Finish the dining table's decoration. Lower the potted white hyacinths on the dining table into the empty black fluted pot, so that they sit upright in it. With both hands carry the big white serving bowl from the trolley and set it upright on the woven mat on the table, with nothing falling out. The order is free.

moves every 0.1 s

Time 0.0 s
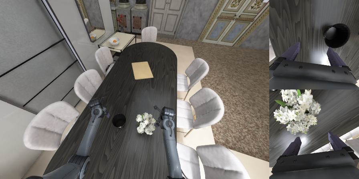C554 R555699309496600503567500574094e550650217 L431703327500600500593500464094e427655239

hold
hold
Le504501497
hold
Le506501496
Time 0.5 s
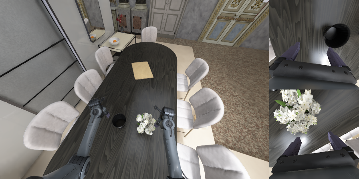C554 R555699309496600503567500574094e550650217 L431703327500600500593500464094e428655239

R500499501500500500460 L502500501500500500460
R503497505503499499460 L511498504502503499460
R507494510506497499470 L521495508505506499460
R512491515510495498500 L534492513507510498460
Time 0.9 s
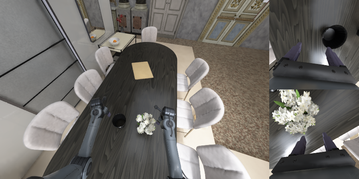C554 R556698311497600508565496576051e550650217 L435702329501600504591500459077e431655238

R514489520513493498500 L545490517509513497473
R515488522513493497500 L549489519510514497500
R514487521513493497500 L549488518510514497500
R515486521514493497500 L548488518510514497500
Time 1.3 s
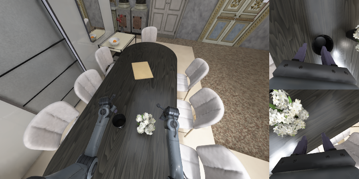C554 R563693320500596527556478580050e550650216 L456697337508598517581504442050e439655239

R515487521514493498500 L549489518511514497500
R514487521514493498500 L549489518511514497500
R513487521514494497500 L549488518510514497500e519496505
R511490517511495497500 L549488518510514497500e518495507
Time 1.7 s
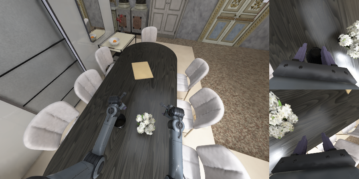C554 R569687329500589546547459578050e547650217 L478692344517594529567511426050e448653242

R508492512508493497500 L549488518510514497500e519494508
R504496506504480489500 L549488518510514497500e518494509
R501499502502466479500 L548488516510513496500e517493510
R501500500501459475500 L539491513508511497500
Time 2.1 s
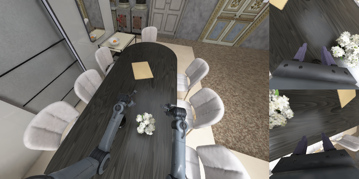C554 R571685333499585553513448584050e550650217 L500686352528588538551520416050e455651246

R500500500501458475500 L527493509507511499500
R499500500501458475500e528498500 L513496505510523508500
R499500500501459474500 L503500501514536517500
R500500500501459475500 L499501501517542520500
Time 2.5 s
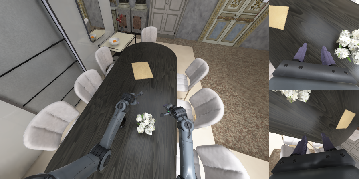C554 R571685333500585553441457568050e563649216 L508685354532585541515538409050e454650250

R500500500500458475500 L499500500517544520500
R500500500500458475500 L500499500516544521500
R501500500501459475500 L500500501516544521500
R500500500501459475500 L500500501516544521500
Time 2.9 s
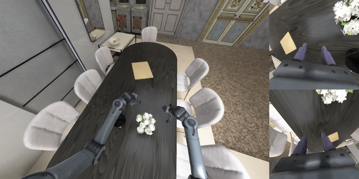C554 R571685333499585553402490515050e576645218 L508685355533585541444553436050e445649256

R500500500500458475500 L499500500516544521500
R500500500500458475500 L499500500517543521500
R500500500501459475500 L500500500517543521500
R500501499501459475500 L500500500516544521500e476485526
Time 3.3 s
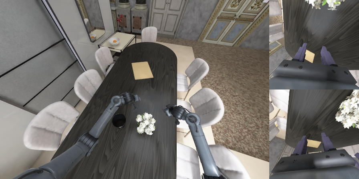C554 R571685333499585553416528454050e589637220 L508685354532585542406535501050e435646265

R500500500501458474500 L500500500516544521500
R500499501501458475500 L500500501516543521500
R500500500500459475500 L500500500516543521500
R501500500501459474500 L500499500516544521500
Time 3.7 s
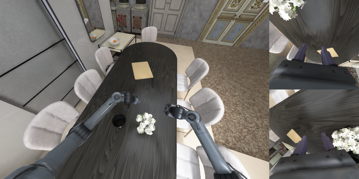C554 R571685333499585552476551417050e598628224 L508685354533585542425497566050e425638276

R500499500501458475500 L499500500516544521500
R500500499500458475500 L500500500516543521500
R500500500501459474500 L501500500516543521500
R500500500501459474500 L500499500516544521500
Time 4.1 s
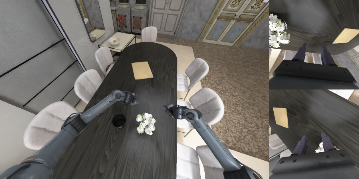C554 R572685333499585553549546426050e604620227 L508685355533585541488460591050e420628285

R499500500501459475500 L500500500516544521500
R500500500501465479500 L500500500517544521500
R501500500500474484500 L500500500517543521500
R500499500500485491500 L500500500516543521500
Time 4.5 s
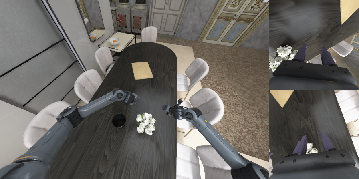C554 R572685333499585553591523465050e608613230 L507685354533585541559447562050e417619291

R499500500 L500499500516544521500
L500500500517544521500
L500500500516543520500
L500500500514536517500
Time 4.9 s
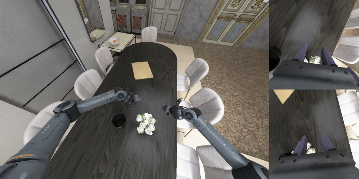C554 R571685333499585553593520469050e608612230 L508685355533585541594465496050e416611296

L500499500511527514500
L500500499506515508500
hold
L500500500500501500500
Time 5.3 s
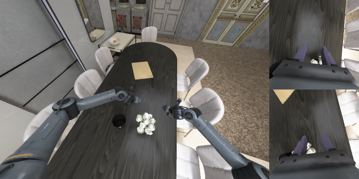C554 R571685333499585553593521469050e608612230 L507685354533585541593480468050e416608298

L500500500
hold
hold
B503500501
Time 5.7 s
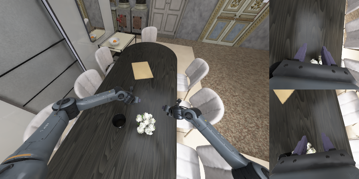C554 R571685333499585553593521469050e608612230 L508685354533585541592479468050e416608298

B508501502
B513502504
B519503506
B524504507
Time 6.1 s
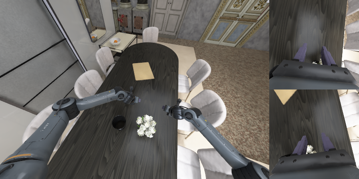C554 R571685332499585553593521469050e608612228 L507685354533585541593479468050e416608297

B529504508
B534505510
B539506512
R500499501 B543506513
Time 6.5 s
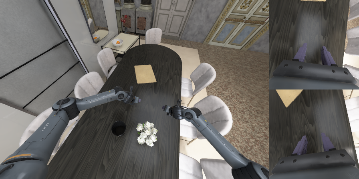C554 R571685333499585553593521469050e607612227 L507685354533585541593479468050e416608296

B547507514
B551508515
B555508516
B558509518
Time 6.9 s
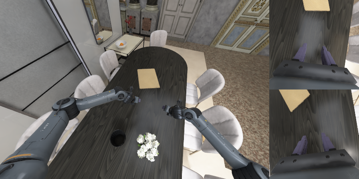C554 R571685332499585553593521469050e607612226 L507685354533585541593479468050e416608295

B561510518
B564510519
B566510520
B568510520
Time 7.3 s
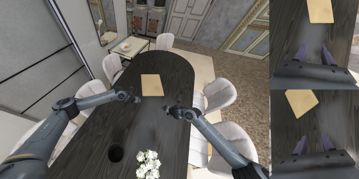C554 R572685333499585553593521469050e607612225 L508685355533585541592479468050e416608295

B570511521
B571512521
B571512521
B571511521
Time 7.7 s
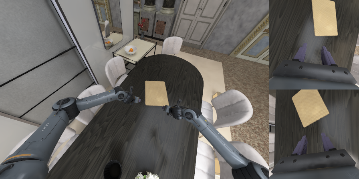C554 R571685333499585553593521469050e607612225 L507685355533585541593479468050e416608295

B571511521
B571511522
B570511521
B569511520
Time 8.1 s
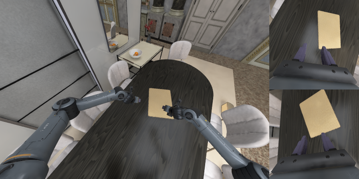C554 R571685333499585553593521469050e607612225 L507685355533585541593479468050e416608295

B567510520
B565510520
B562510519
B559509517
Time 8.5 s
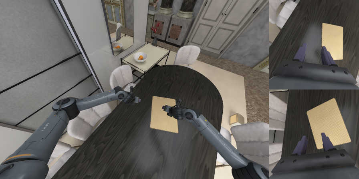C554 R571685333499585553593521469050e607612226 L508685355533585541593479468050e416608295

B556508516
B552508516
B548508515
B544507513
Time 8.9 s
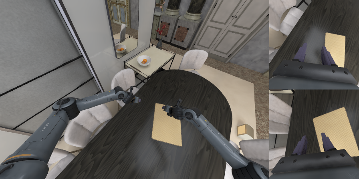C554 R571685333499585553593521469050e608612227 L507685355533585541593479468050e416608296

B540506512
B536505511
B531504509
B525504507
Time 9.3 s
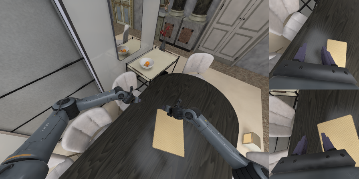C554 R571685333499585553593521469050e608612228 L508685355533585541592479468050e416608297

B520503506
B515502505
B510501503
hold
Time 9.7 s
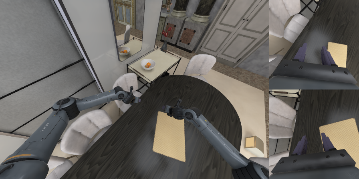C554 R572685333499585553593521469050e608612230 L508685355533585541593479468050e416608298

B503500501
B506498502
B512496503
B517495505
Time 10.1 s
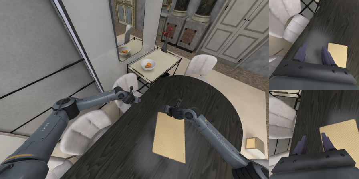C554 R571685332499585553593521469050e607612229 L507685354533585541593479468050e416608297

B522494507
B528492509
B533491510
B537489511
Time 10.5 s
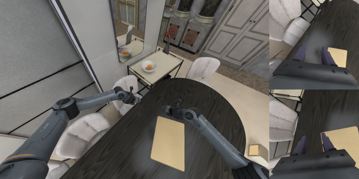C554 R572685333499585553593521469050e607612228 L508685354533585541592479468050e415608297

B540488512
B544487514
B549486515
B553485516
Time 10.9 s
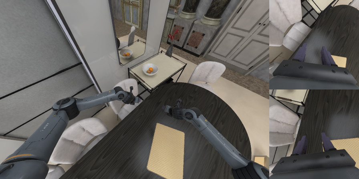C554 R571685333499585553593521469050e606612227 L507685354533585541593479468050e415608296

B556484517
B559484518
B562483519
B564482520
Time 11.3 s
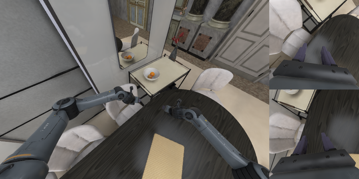C554 R571685333499585553593521469050e606612226 L507685354533585541593479468050e415608296

B566481521
B567481521
B569481521
B570481521
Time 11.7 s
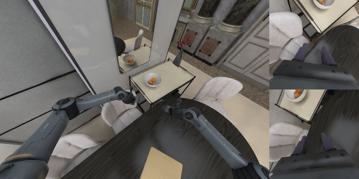C554 R571685333499585553593521469050e606612226 L507685354533585541593479468050e415608295

B570481521
B569481522
B569481522
B569480521
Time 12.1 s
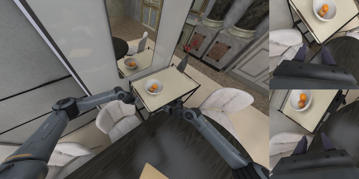C554 R571685333499585553593521469050e606612226 L507685354533585541593479468050e415608295

B567481520
B566482520
B564482520
B562482519
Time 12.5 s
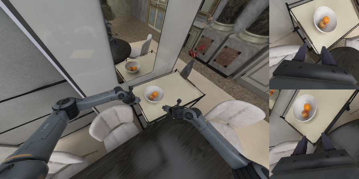C554 R571685333499585553593521469050e606612226 L507685355533585541593479468050e415608296

B559483518
B556484517
B552485517
B549486516
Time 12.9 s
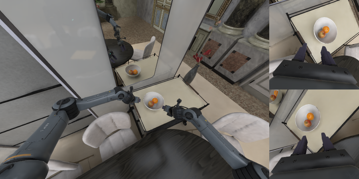C554 R572685333499585553593521469050e606612227 L508685355533585541592479468050e415608296

B545488514
B541489512
B536489511
B532490510
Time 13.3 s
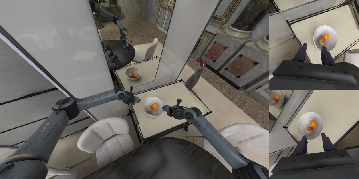C554 R571685333499585553593521469050e607612228 L508685355533585541593479468050e415608297

B522488508
B513486507
B508488505
B506492504
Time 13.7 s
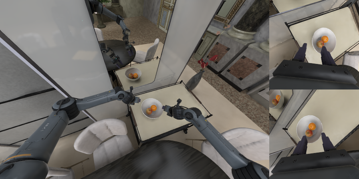C554 R572685332499585553593520469050e607612230 L508685354533585541592479468050e416608298

B504495502
hold
hold
hold
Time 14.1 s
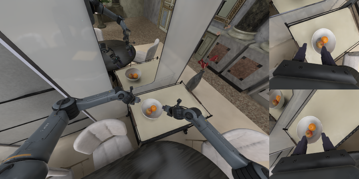C554 R571685333499585553593521469050e608612230 L507685354533585541593479468050e416608298

hold
hold
hold
hold
R500501500 L500501500
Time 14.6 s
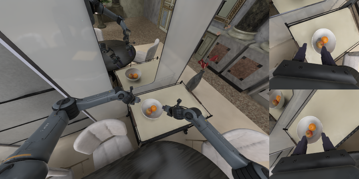C554 R571685333499585553593521469050e608612230 L508685355533585541593479468050e416608298

R500505500e500505500 L500505500e500505500
R500511500e500511500 L500511500e500511500
R500516499e500517500 L500516499e500517500
R500521500e500520500 L500521500e500520500
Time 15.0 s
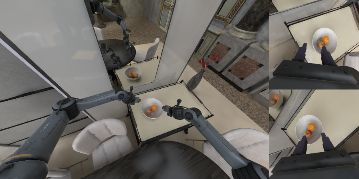C554 R571685333499585553593521469050e608611230 L508685354533585541593479468050e416607298

R500526500e499522500 L500526500e501523499
R500525500e499522500 L500525500e501522499
R500521500e500521500 L500521500e500520500
R500519501e500520500 L500519500e499520500
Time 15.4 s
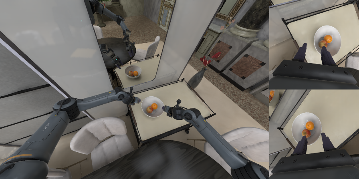C554 R571686333499585553593521469050e607612230 L508686354533585541593479468050e417607298

R500519500e500520500 L500520500e500520500
R500520500e500520500 L500520500e500520500
R500521500e500520500 L500520500e500520500
R500519500e500519500 L500519500e500519500
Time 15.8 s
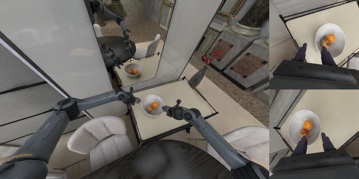C554 R572687333499585553593521469050e607612230 L508687354533585541593479468050e417607298

R500518500e500519500 L500519500e500519500
R500518500e500519500 L500518500e500519500
R500519500e500519500 L500519500e500519500
R500519500e500519500 L500519500e500519500
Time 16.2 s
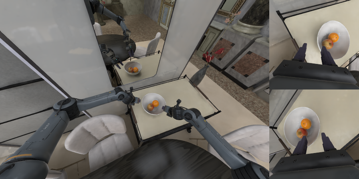C554 R572687333499585553593521469050e607612230 L508687354533585541593479468050e417607298

R500519500e500519500 L500519500e500519500
R500518500e500519500 L500518500e500519500
R500515500e501518500 L500515500e499518501
R500511500e502515500 L500510500e499515501
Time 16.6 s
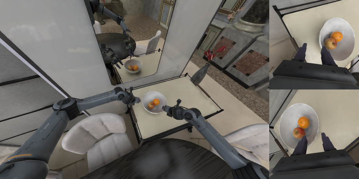C554 R571685333499585553593521469050e608612230 L508685354533585541593479468050e416607298

L500504501
hold
hold
hold
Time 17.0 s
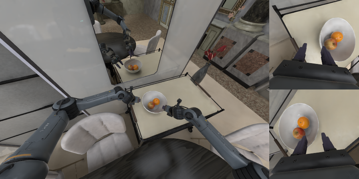C554 R572685333499585553593521469050e608612230 L508685355533585541593479468050e416608298

hold
R504505505 L505505504
R508510511500501500500 L512509510500501500500
R514517518500502500500 L522515517
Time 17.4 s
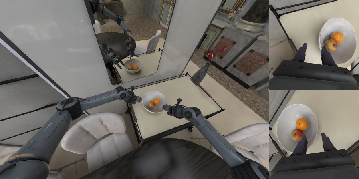C554 R574688336499585553592521468050e606613231 L511688358533585541592479467050e420608298

R516523523 L527521522500501500500
R513526524500501500500 L526525521500501500500
R507527521 L521527519500501500500
R502526517 L515527515
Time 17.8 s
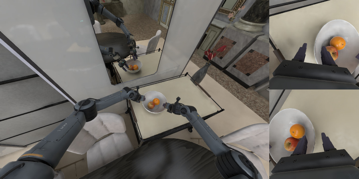C554 R579699346500585552592521466050e597615239 L522699367534585540592479466050e439611298

R500522513 L510524511
R500515509 L506517507
R500509505 L504509505
R500504503 L502504503
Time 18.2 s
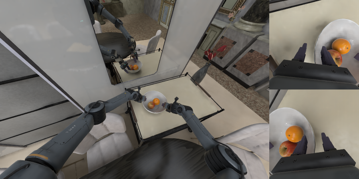C554 R579705349500585552592521467050e589616244 L524705370534585540592479466050e451613295

hold
R500500500
R500500499500501500460 L500500499500500500460
R500500500500501500460 L500500499500500500460
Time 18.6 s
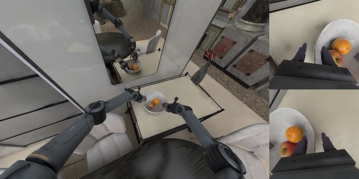C554 R579705349500585552592521466050e589616244 L524705369534585540592479466050e452613295

R500500500500500500460 L500500500500500500460
hold
R500500500500500500465 L500500500
R500500500 L500500500500500500465
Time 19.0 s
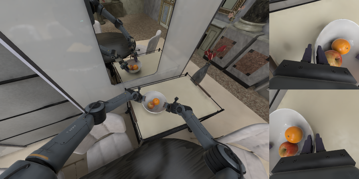C554 R579705350501585552592520465015e589616244 L524705369534585540592479466016e452613295

hold
hold
hold
hold
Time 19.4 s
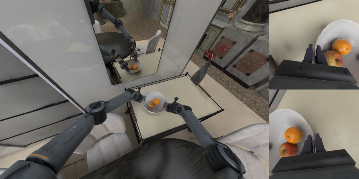C554 R579705349502585552591520464015e588616244 L524705370532586541593481467015e452613295

hold
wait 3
R498500500
hold
hold
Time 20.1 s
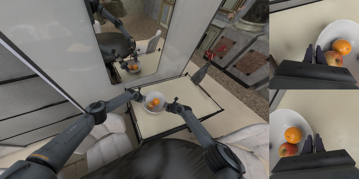C554 R579705349502585552591520464015e588616244 L524705370532586541593481468015e453613295

R497496500 L500496499
R497490500 L500490499
R498478500 L501478499
R499467500 L502466499
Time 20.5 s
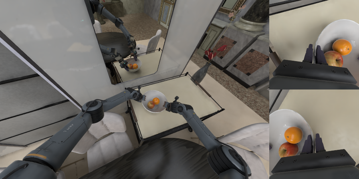C554 R578699348503586552591519464014e591615243 L523700368531586541593482468014e449612296

R497460497 L500456496
R493457491 L496454491
R489458485 L492455485
R486458480 L489456480
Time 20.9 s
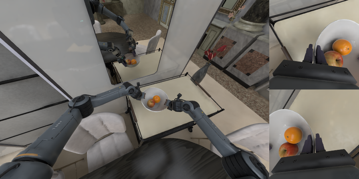C554 R575682343503585552591519463014e601610239 L520682363531586541593482468014e435606301

R484459476 L487457476
R483461474 L486458473
R483464474 L485460473
R484466476 L486463475
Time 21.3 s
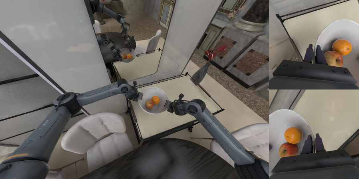C554 R567665331502585552591520464014e608607234 L512666351531586541593482468014e421601302

R488474482 L490472482
R492483489 L495480489
R496489495 L499488495
hold
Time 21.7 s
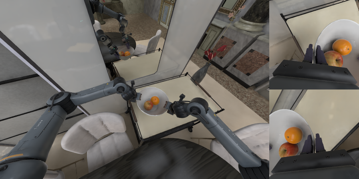C554 R564659326503585552591519463014e610605233 L509660346531586541593482468014e416599302

R499497501501496502500
hold
R499498500501496502500
hold
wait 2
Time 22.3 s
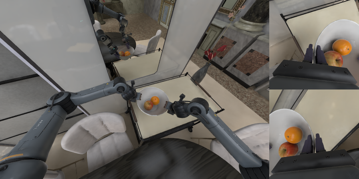C554 R564659326502585552591520464015e610605233 L510659347531586541593482468014e416599302

L502497501
hold
R499498501
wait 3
B497500500
B493500500
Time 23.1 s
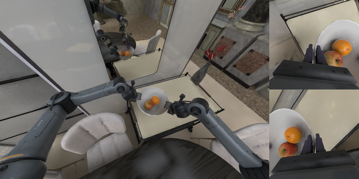C554 R565659327502585552591520465015e610605233 L510659347531586541593482468014e416599301

B488500500
B483499500
B478499500
B473499500
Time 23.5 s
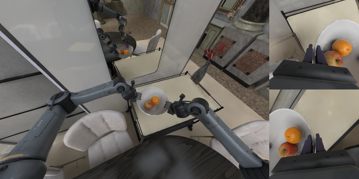C554 R565659327502585552591520465015e610605233 L510659347531586541593482468014e416599302

B469499500
B465499501
B461499501
B456499500
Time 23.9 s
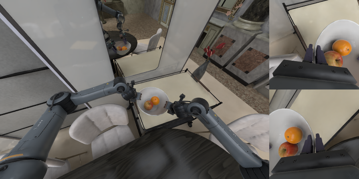C554 R565659327502585552591520465015e610605233 L510659347531586541593482468014e416599301

B452498500
B449498500
B446498500
B442498500
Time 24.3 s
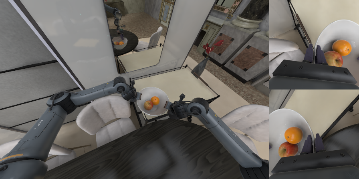C554 R565659326502585552591520465015e610605233 L510659347531586541593482468014e416599302

B439498501
B436498501
B434498500
B432498500
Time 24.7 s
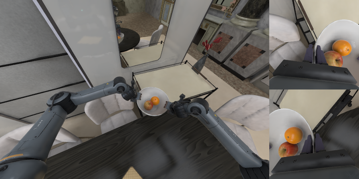C554 R564659326502585552591520465015e610605233 L510659347531586541593482468014e416599302

B431498501
B430498501
B428498500
B427498500
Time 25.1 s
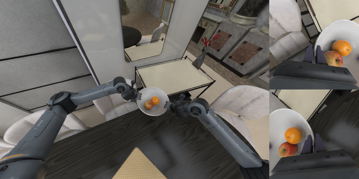C554 R564659326502585552591520465015e610605233 L510659347531586541593482468014e416599302

B427497501
B427497501
B427498500
B428498500
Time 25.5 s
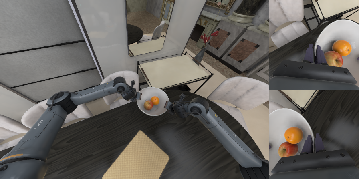C554 R565659326502585552591520465015e610605233 L510659347531586541593482468014e416599302

B429498500
B430497501
B431497501
B433498500
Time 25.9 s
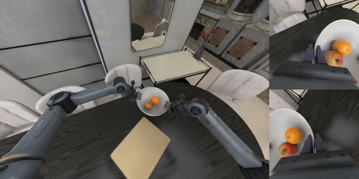C554 R564659326502585552591520465015e610605233 L510659347531586541593482468014e416599302

B435498500
B438498501
L502497501 B442498501
B445498500
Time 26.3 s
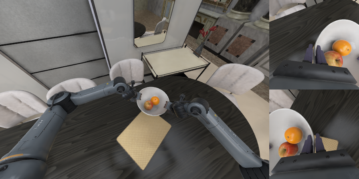C554 R564659326502585552591520465015e610605233 L510659347531586541593482468014e416599302

B447499500
B450499500
B455498500
B459498500
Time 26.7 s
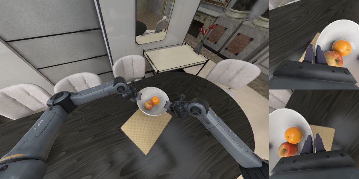C554 R564660326502585552591520465015e610605233 L510659347531586541593482468014e416599302

B463499500
B467499501
B471499501
B476499500
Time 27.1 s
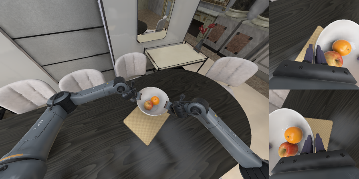C554 R564659326502585552591520465015e610605233 L510659347531586541593482468014e416599302

B481500500
B486500500
B491500500
B496500500
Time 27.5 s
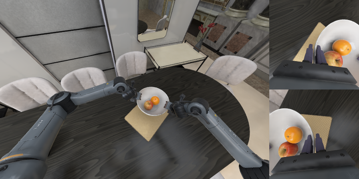C554 R564659326502585552591520465015e610605233 L510659347531586541593482468014e416599302

hold
hold
hold
hold
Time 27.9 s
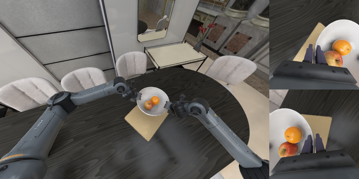C554 R565659326502585552591520465015e610605233 L510659347531586541593482468014e416599302

R501505500500499501500 L500505500500500500500
R501514500 L501513500
R502526500501498501500 L502525499
R502534499 L502534499
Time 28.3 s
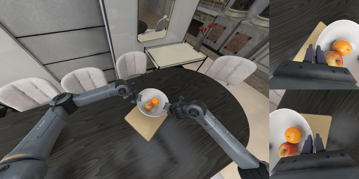C554 R565666326502585552591520464015e610608231 L510666347529586542594483469014e417602301

R501539499 L502539499
R501540499 L501540500
R500538500 L501538500
R500535500 L501535499
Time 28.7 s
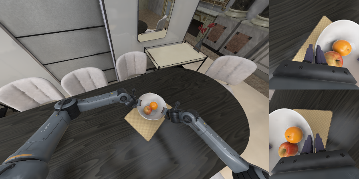C554 R566685326502585552591520464015e608615228 L511684347530586542593483469014e418609298

R500529500 L501529500
R500523500 L501522500
R500515501 L500515501
R500511501 L500511501
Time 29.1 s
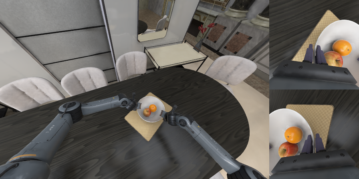C554 R566696326502585552591520464015e606618227 L511696346530586542593483469014e420613296

R499507501 L500507501
R500503501 L500503500
R500500501
L501499501
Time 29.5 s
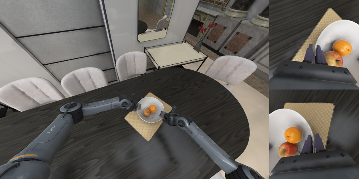C554 R566699326502585552591520464015e605619227 L511698346529586542594483469014e421614295

L501499501500502498500
hold
hold
L500498500500500500500
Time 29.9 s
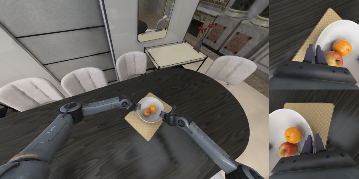C554 R566699326502586552591520464015e605619227 L511698346530586541594483469014e420615295

hold
L500498501500501499500
hold
R500500501500500500534 L501500502500501499534
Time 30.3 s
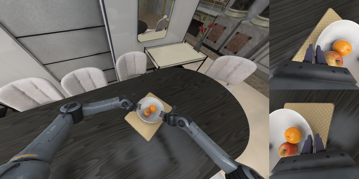C554 R566699326502586552591520464014e605619227 L511698346529586542594483469014e421615295

hold
hold
hold
R500500500 L499501499
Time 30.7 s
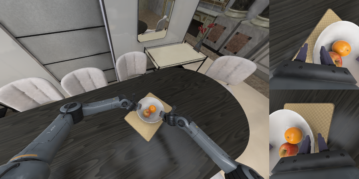C554 R566699326502586552591520464034e605619227 L511698347530586542593482469048e420615295

hold
hold
hold
hold
R500495497 L499496498500501500500
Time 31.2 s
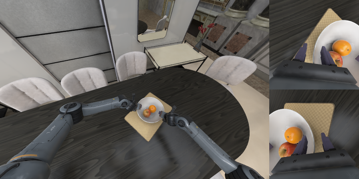C554 R566698326502585552591520464049e605619227 L511698346530586541593482468048e420615295

R500490494 L497490495
R501481489 L493480492
R500472484500500500540 L490472488500500499540
R503465481500500499540 L486465487500500500540
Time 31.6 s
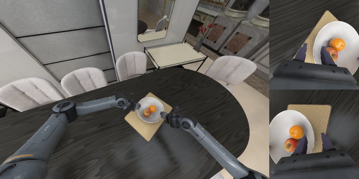C554 R566688320502585552591520464049e609617223 L507688342531586541593482468048e414612295

R506461480500500500540 L483461487500500500540
R509457481500500500540 L482457490500500500540
R510456481499500500540 L481456492499500500531
R510457482499500500537 L481456493
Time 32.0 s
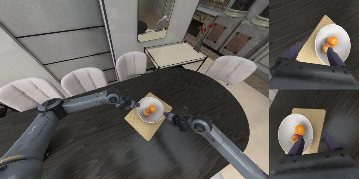C554 R569669311502585553591520465078e617610218 L499669337532585541593481468094e404605296

R510459483 L481458493
R508468486 L485469494
R506479490 L491479496
R504489495 L495489498
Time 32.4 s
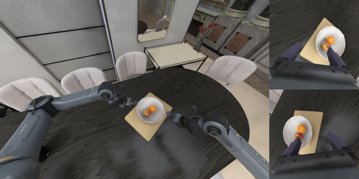C554 R573657306502585552591520465094e621604216 L493657335531585541593481468094e398598296

hold
L500500500
hold
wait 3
L499500499
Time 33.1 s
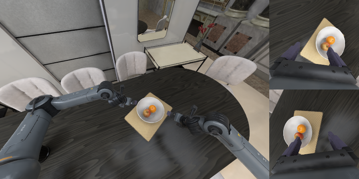C554 R573657306502585552591520464094e621603216 L493656335531586541593481468094e398598296

R501500500
hold
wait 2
B499501504
B498503511
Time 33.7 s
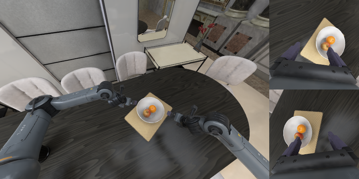C554 R573657306502585552591520464094e621603216 L493656335531586541593481468094e398598296

B497506520
L499500500 B496510530
B494512539
B493514546
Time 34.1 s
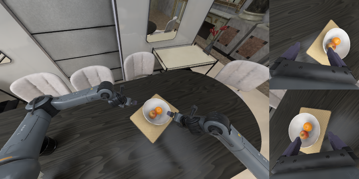C554 R573657306502585552591520465094e621603216 L493656335531586541593481468094e398598296

B491516554
B490518560
B489520566
B489522571
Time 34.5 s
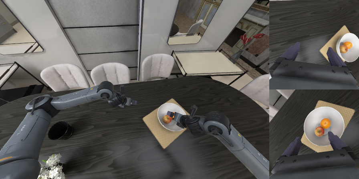C554 R573657306502585552591520464094e621603216 L493656335531586541593481468094e398598296

B488522575
B487523577
B487523578
B487524579
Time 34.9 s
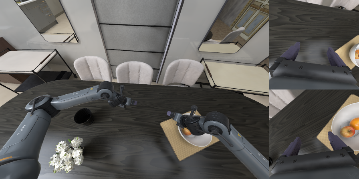C554 R573657306502585552591520464094e622603216 L493656335531586541593481468094e398598296

B487524580
B487523578
B487522575
B488521570
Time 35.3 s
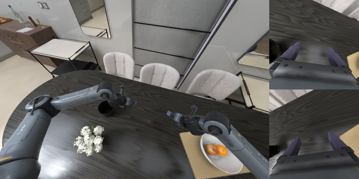C554 R573657306502585552591520464094e622603216 L493656335531586541593481468094e398598296

B490519565
B491518559
B492516553
B493514546
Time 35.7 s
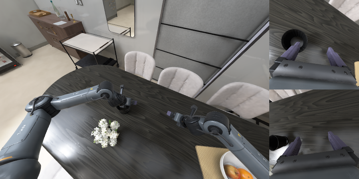C554 R573657306502585552591520464094e622603216 L493656335531586541593481468094e398598296

B494511538
B495509529
B497506521
B498503511
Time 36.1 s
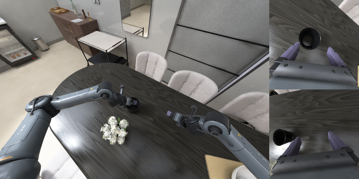C554 R573657306502585552591520464094e622603216 L493656335531586541593481468094e398598296

hold
hold
hold
hold
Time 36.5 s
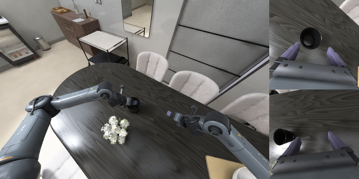C554 R573657306502585552591520464094e621603216 L493656335531586541593481468094e398598296

R499500500
hold
hold
R494501500499498502500 L493499498
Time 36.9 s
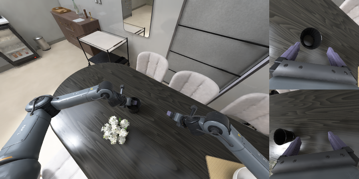C554 R573657306501586552591520465094e621603216 L493656335531586541593481468094e398598296

R486502499498497504500 L484498496500499501500
R474504498497494507500 L470497493500499502500
R465506497496492510500 L460497491500499502500
R460507496496491512500 L455496490501499503500
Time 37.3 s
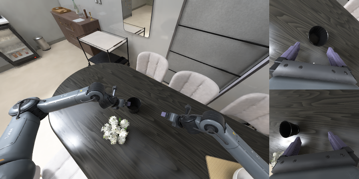C554 R560659305486587547591530472094e620605218 L478655331528586542594484469094e388595291

R459507496495490512500 L454495489501499503500
R460506496495490512500 L453495488500498503500
R459506497495490513500 L452495489500498503500
R458506496495490513500 L452495489500498503500
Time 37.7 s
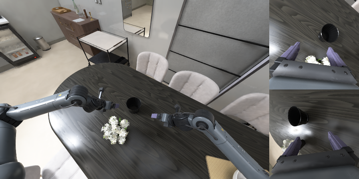C554 R542662304463585536588545484094e615610222 L457653327523587543595489472094e372588279

R459505496495490512500 L452496488500499503500
R459505495495490512500 L453496488500499503500
R459505495495490512500 L452495489500498503500
R459505495496490512500 L452495489500498503500
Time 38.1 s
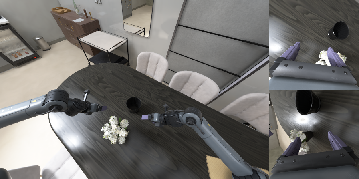C554 R523664302443579523580560493094e608615227 L436650322518588544596493474094e358577263

R460504496496490513500 L453495489501499503500
R460505495495490513500 L453495488501499502500
R460505495495490512500 L452495488500498502500e488472454
R461504495495490511500 L454495489500498503500e493475459
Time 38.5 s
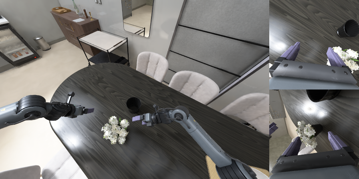C554 R505666300426567507567574499094e599620233 L415648317514588545597497476094e351564243

R466503496496491511500 L458496490e497477463
R475502498497494508500 L469497492500499502500
R484502498498496505500 L480497495
R493501499 L491500497
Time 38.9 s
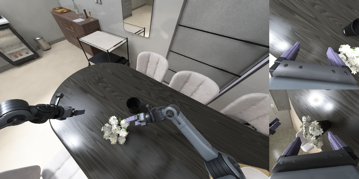C554 R495667299419559498559581502094e591622238 L402647314511588546597500478094e350556230

hold
R501500500500500500500 L500500500
hold
R499500501
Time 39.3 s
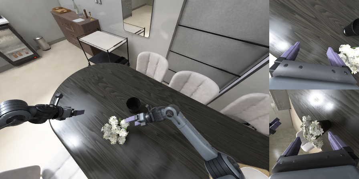C554 R495667299419559498559581502094e590623238 L402647313511588546597500477094e350556230

R497503500
R493506499
R488511499
R483515499
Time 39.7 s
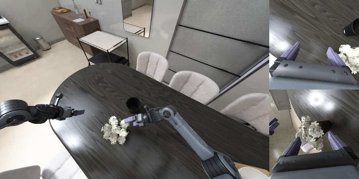C554 R491671298419559498559581502094e588624238 L402647314511588546597500477094e350556230

R480517499
R481517499
R483514499500500500500
R486511499
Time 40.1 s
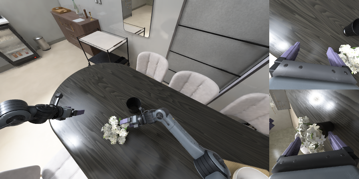C554 R483678298419559497559581502094e582626240 L402647314511588546597500477094e350556230

R490508500
R494504500
R498502500
hold
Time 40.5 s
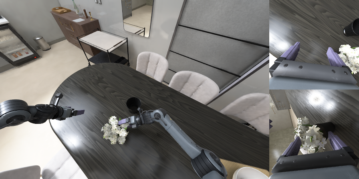C554 R481679298419559497559581502094e579627240 L402647314511588546597500477094e350556230

hold
R499500500500500500460
R500500500500500500460
R500500499500500500460
hold
R500500500500500500460
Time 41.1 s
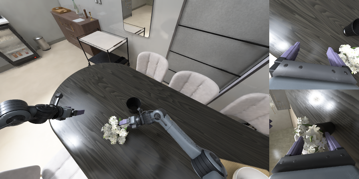C554 R481679298419559497559581502067e579627240 L402647314511588546597500477094e350556230

R500500501500500500460
R500500501500500500490
R500500500500500500490
R500500500500500500490
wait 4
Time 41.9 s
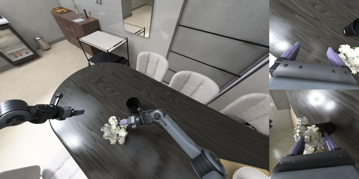C554 R481679298419558497558581502065e579627240 L402647314511588546597500477094e350556230

R500494500
R501487500
R501475502500501500500
R502464505500504501500
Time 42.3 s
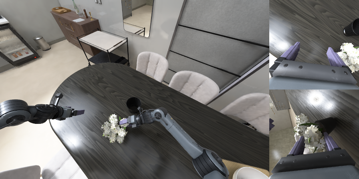C554 R481674298420560498560580501065e581626241 L402647313511588546597500477094e350556230

R504456508500508502500
R506453510500511501500
R508453513500512501500
R510456518500513502500
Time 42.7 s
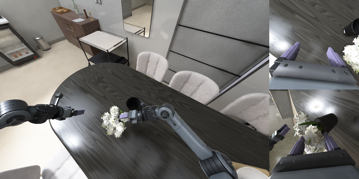C554 R484654302420560511559580492065e587623240 L402647313511588546597500477094e350556230

R516468526500514501500
R521481533500514501500
R526491539500514501500
R530497543500514501500
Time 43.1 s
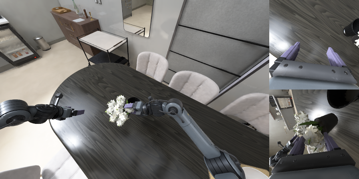C554 R493645316424559527556581479065e590620241 L402647313511588546597500477094e350556230

R531499546501514501500
R531500546501514500500
R530500543500513500500
R528499539500512501500
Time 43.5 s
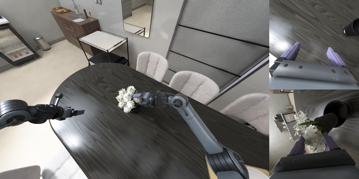C554 R507645336432559542550580468064e590616243 L402647313511588546597500477094e350556230

R521499530501510501500
R514499519501506500500
R506500509501503500500
hold
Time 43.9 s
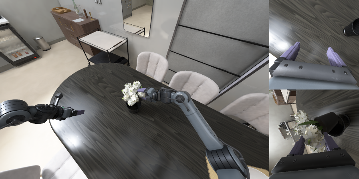C554 R514645345436559549547581464064e590614245 L402647314511588546597500477094e350556230

R499500499500500501500
R500499500
R500498501501500501500
hold
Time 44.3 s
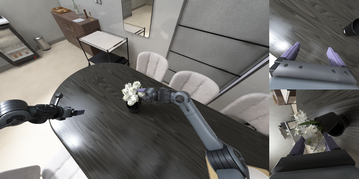C554 R514645345436559550547581464064e590614245 L402647314511588546597500477094e350556230

R500500499
R498499497500500503500
R495498494499500505500
R492499489498500507500
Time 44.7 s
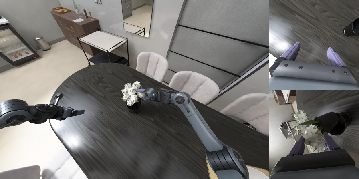C554 R513645344434557549544582463064e590616244 L402647314511588546597500477094e350556230

R491500487497500509500
R492505488497500509500
R495510492498500508500
R498515496498500507500
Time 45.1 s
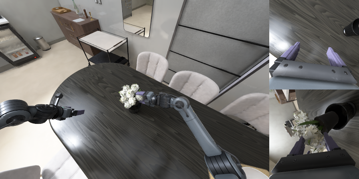C554 R509647339428551547534585459064e590621239 L402647313511588546597500477094e350556230

R500517499499500505500
R501513500500500504500
R501509500499500503500
R501504500
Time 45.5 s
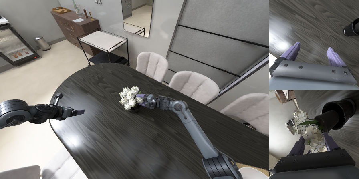C554 R509654338425548546529586457064e589624238 L402647313511588546597500477094e350556230

hold
hold
hold
R500504501
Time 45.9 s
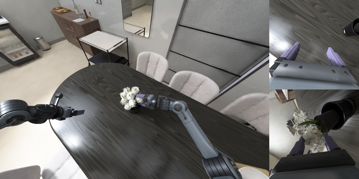C554 R509654338425548546529586457064e589624238 L402647313511588546597500477094e350556230

R500510501
R501518501500500502500
R501524501
R501528501500500502500
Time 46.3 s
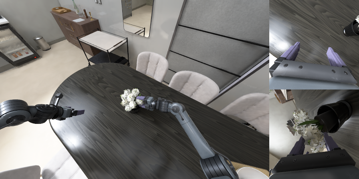C554 R510664339424547545528586457064e587626237 L402647313511588546597500477094e350556230

R501527501500500502500
R502524501500500502500
R502520502500500503500
R503515501500500503500
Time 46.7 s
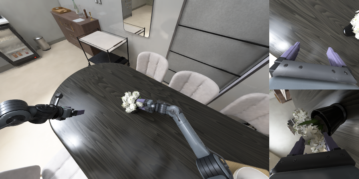C554 R511674339423545545525586456064e584628237 L402647313511588546597500477094e350556230

R504511501499500504500
R505508502499500505500
R506506502499500505500
R505505502499500503500
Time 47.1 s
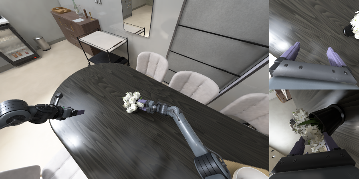C554 R513677340420540544519587455064e582628238 L402647314511588546597500477094e350556230

R503504501499500502500
hold
R499503499
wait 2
R500500500500500501500
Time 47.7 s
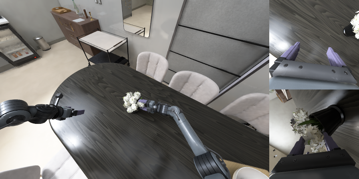C554 R514677340419539544518587454064e582627239 L402647314511588546597500477094e350556230

hold
hold
hold
R500500500
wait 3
R500500500500500500516
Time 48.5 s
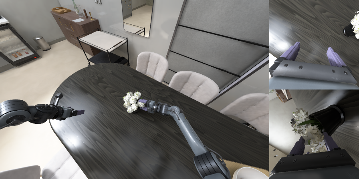C554 R514677341419539544517587454064e582627239 L402647314511588546597500477094e350556230

hold
hold
hold
hold
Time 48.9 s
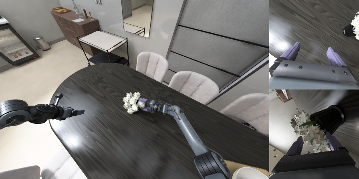C554 R514677341419539544517587454079e582627239 L402647314511588546597500477094e350556230

hold
R499503499
R504499497501500499500
R512496492
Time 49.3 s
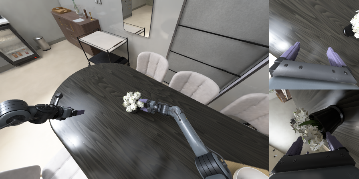C554 R515677339419540544518587454080e583627238 L402647314511588546597500477094e350556230

R521491487500500499500
R527484484500500500514
R530476485500500500500
R529470485
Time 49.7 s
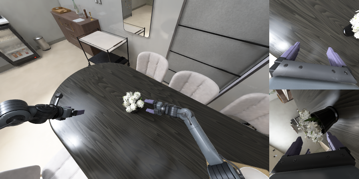C554 R527668333420540544519587454091e593628230 L402647314511588546597500477094e350556230

R524464487
R520463489
R514471493
R509482496
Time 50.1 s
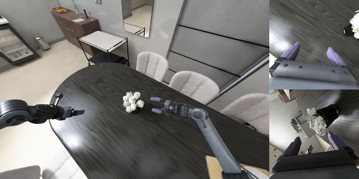C554 R535655328420541544519587454094e602624224 L402647314511588546597500477094e350556230

R503492498
R501498499
hold
hold
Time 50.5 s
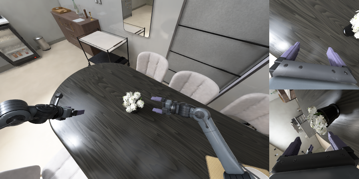C554 R536653328420540544519587454094e604623224 L402647314511588546597500477094e350556230

hold
hold
hold
hold
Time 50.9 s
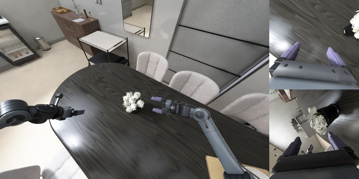C554 R536653328420540544519587454094e604623224 L402647314511588546597500477094e350556230

done
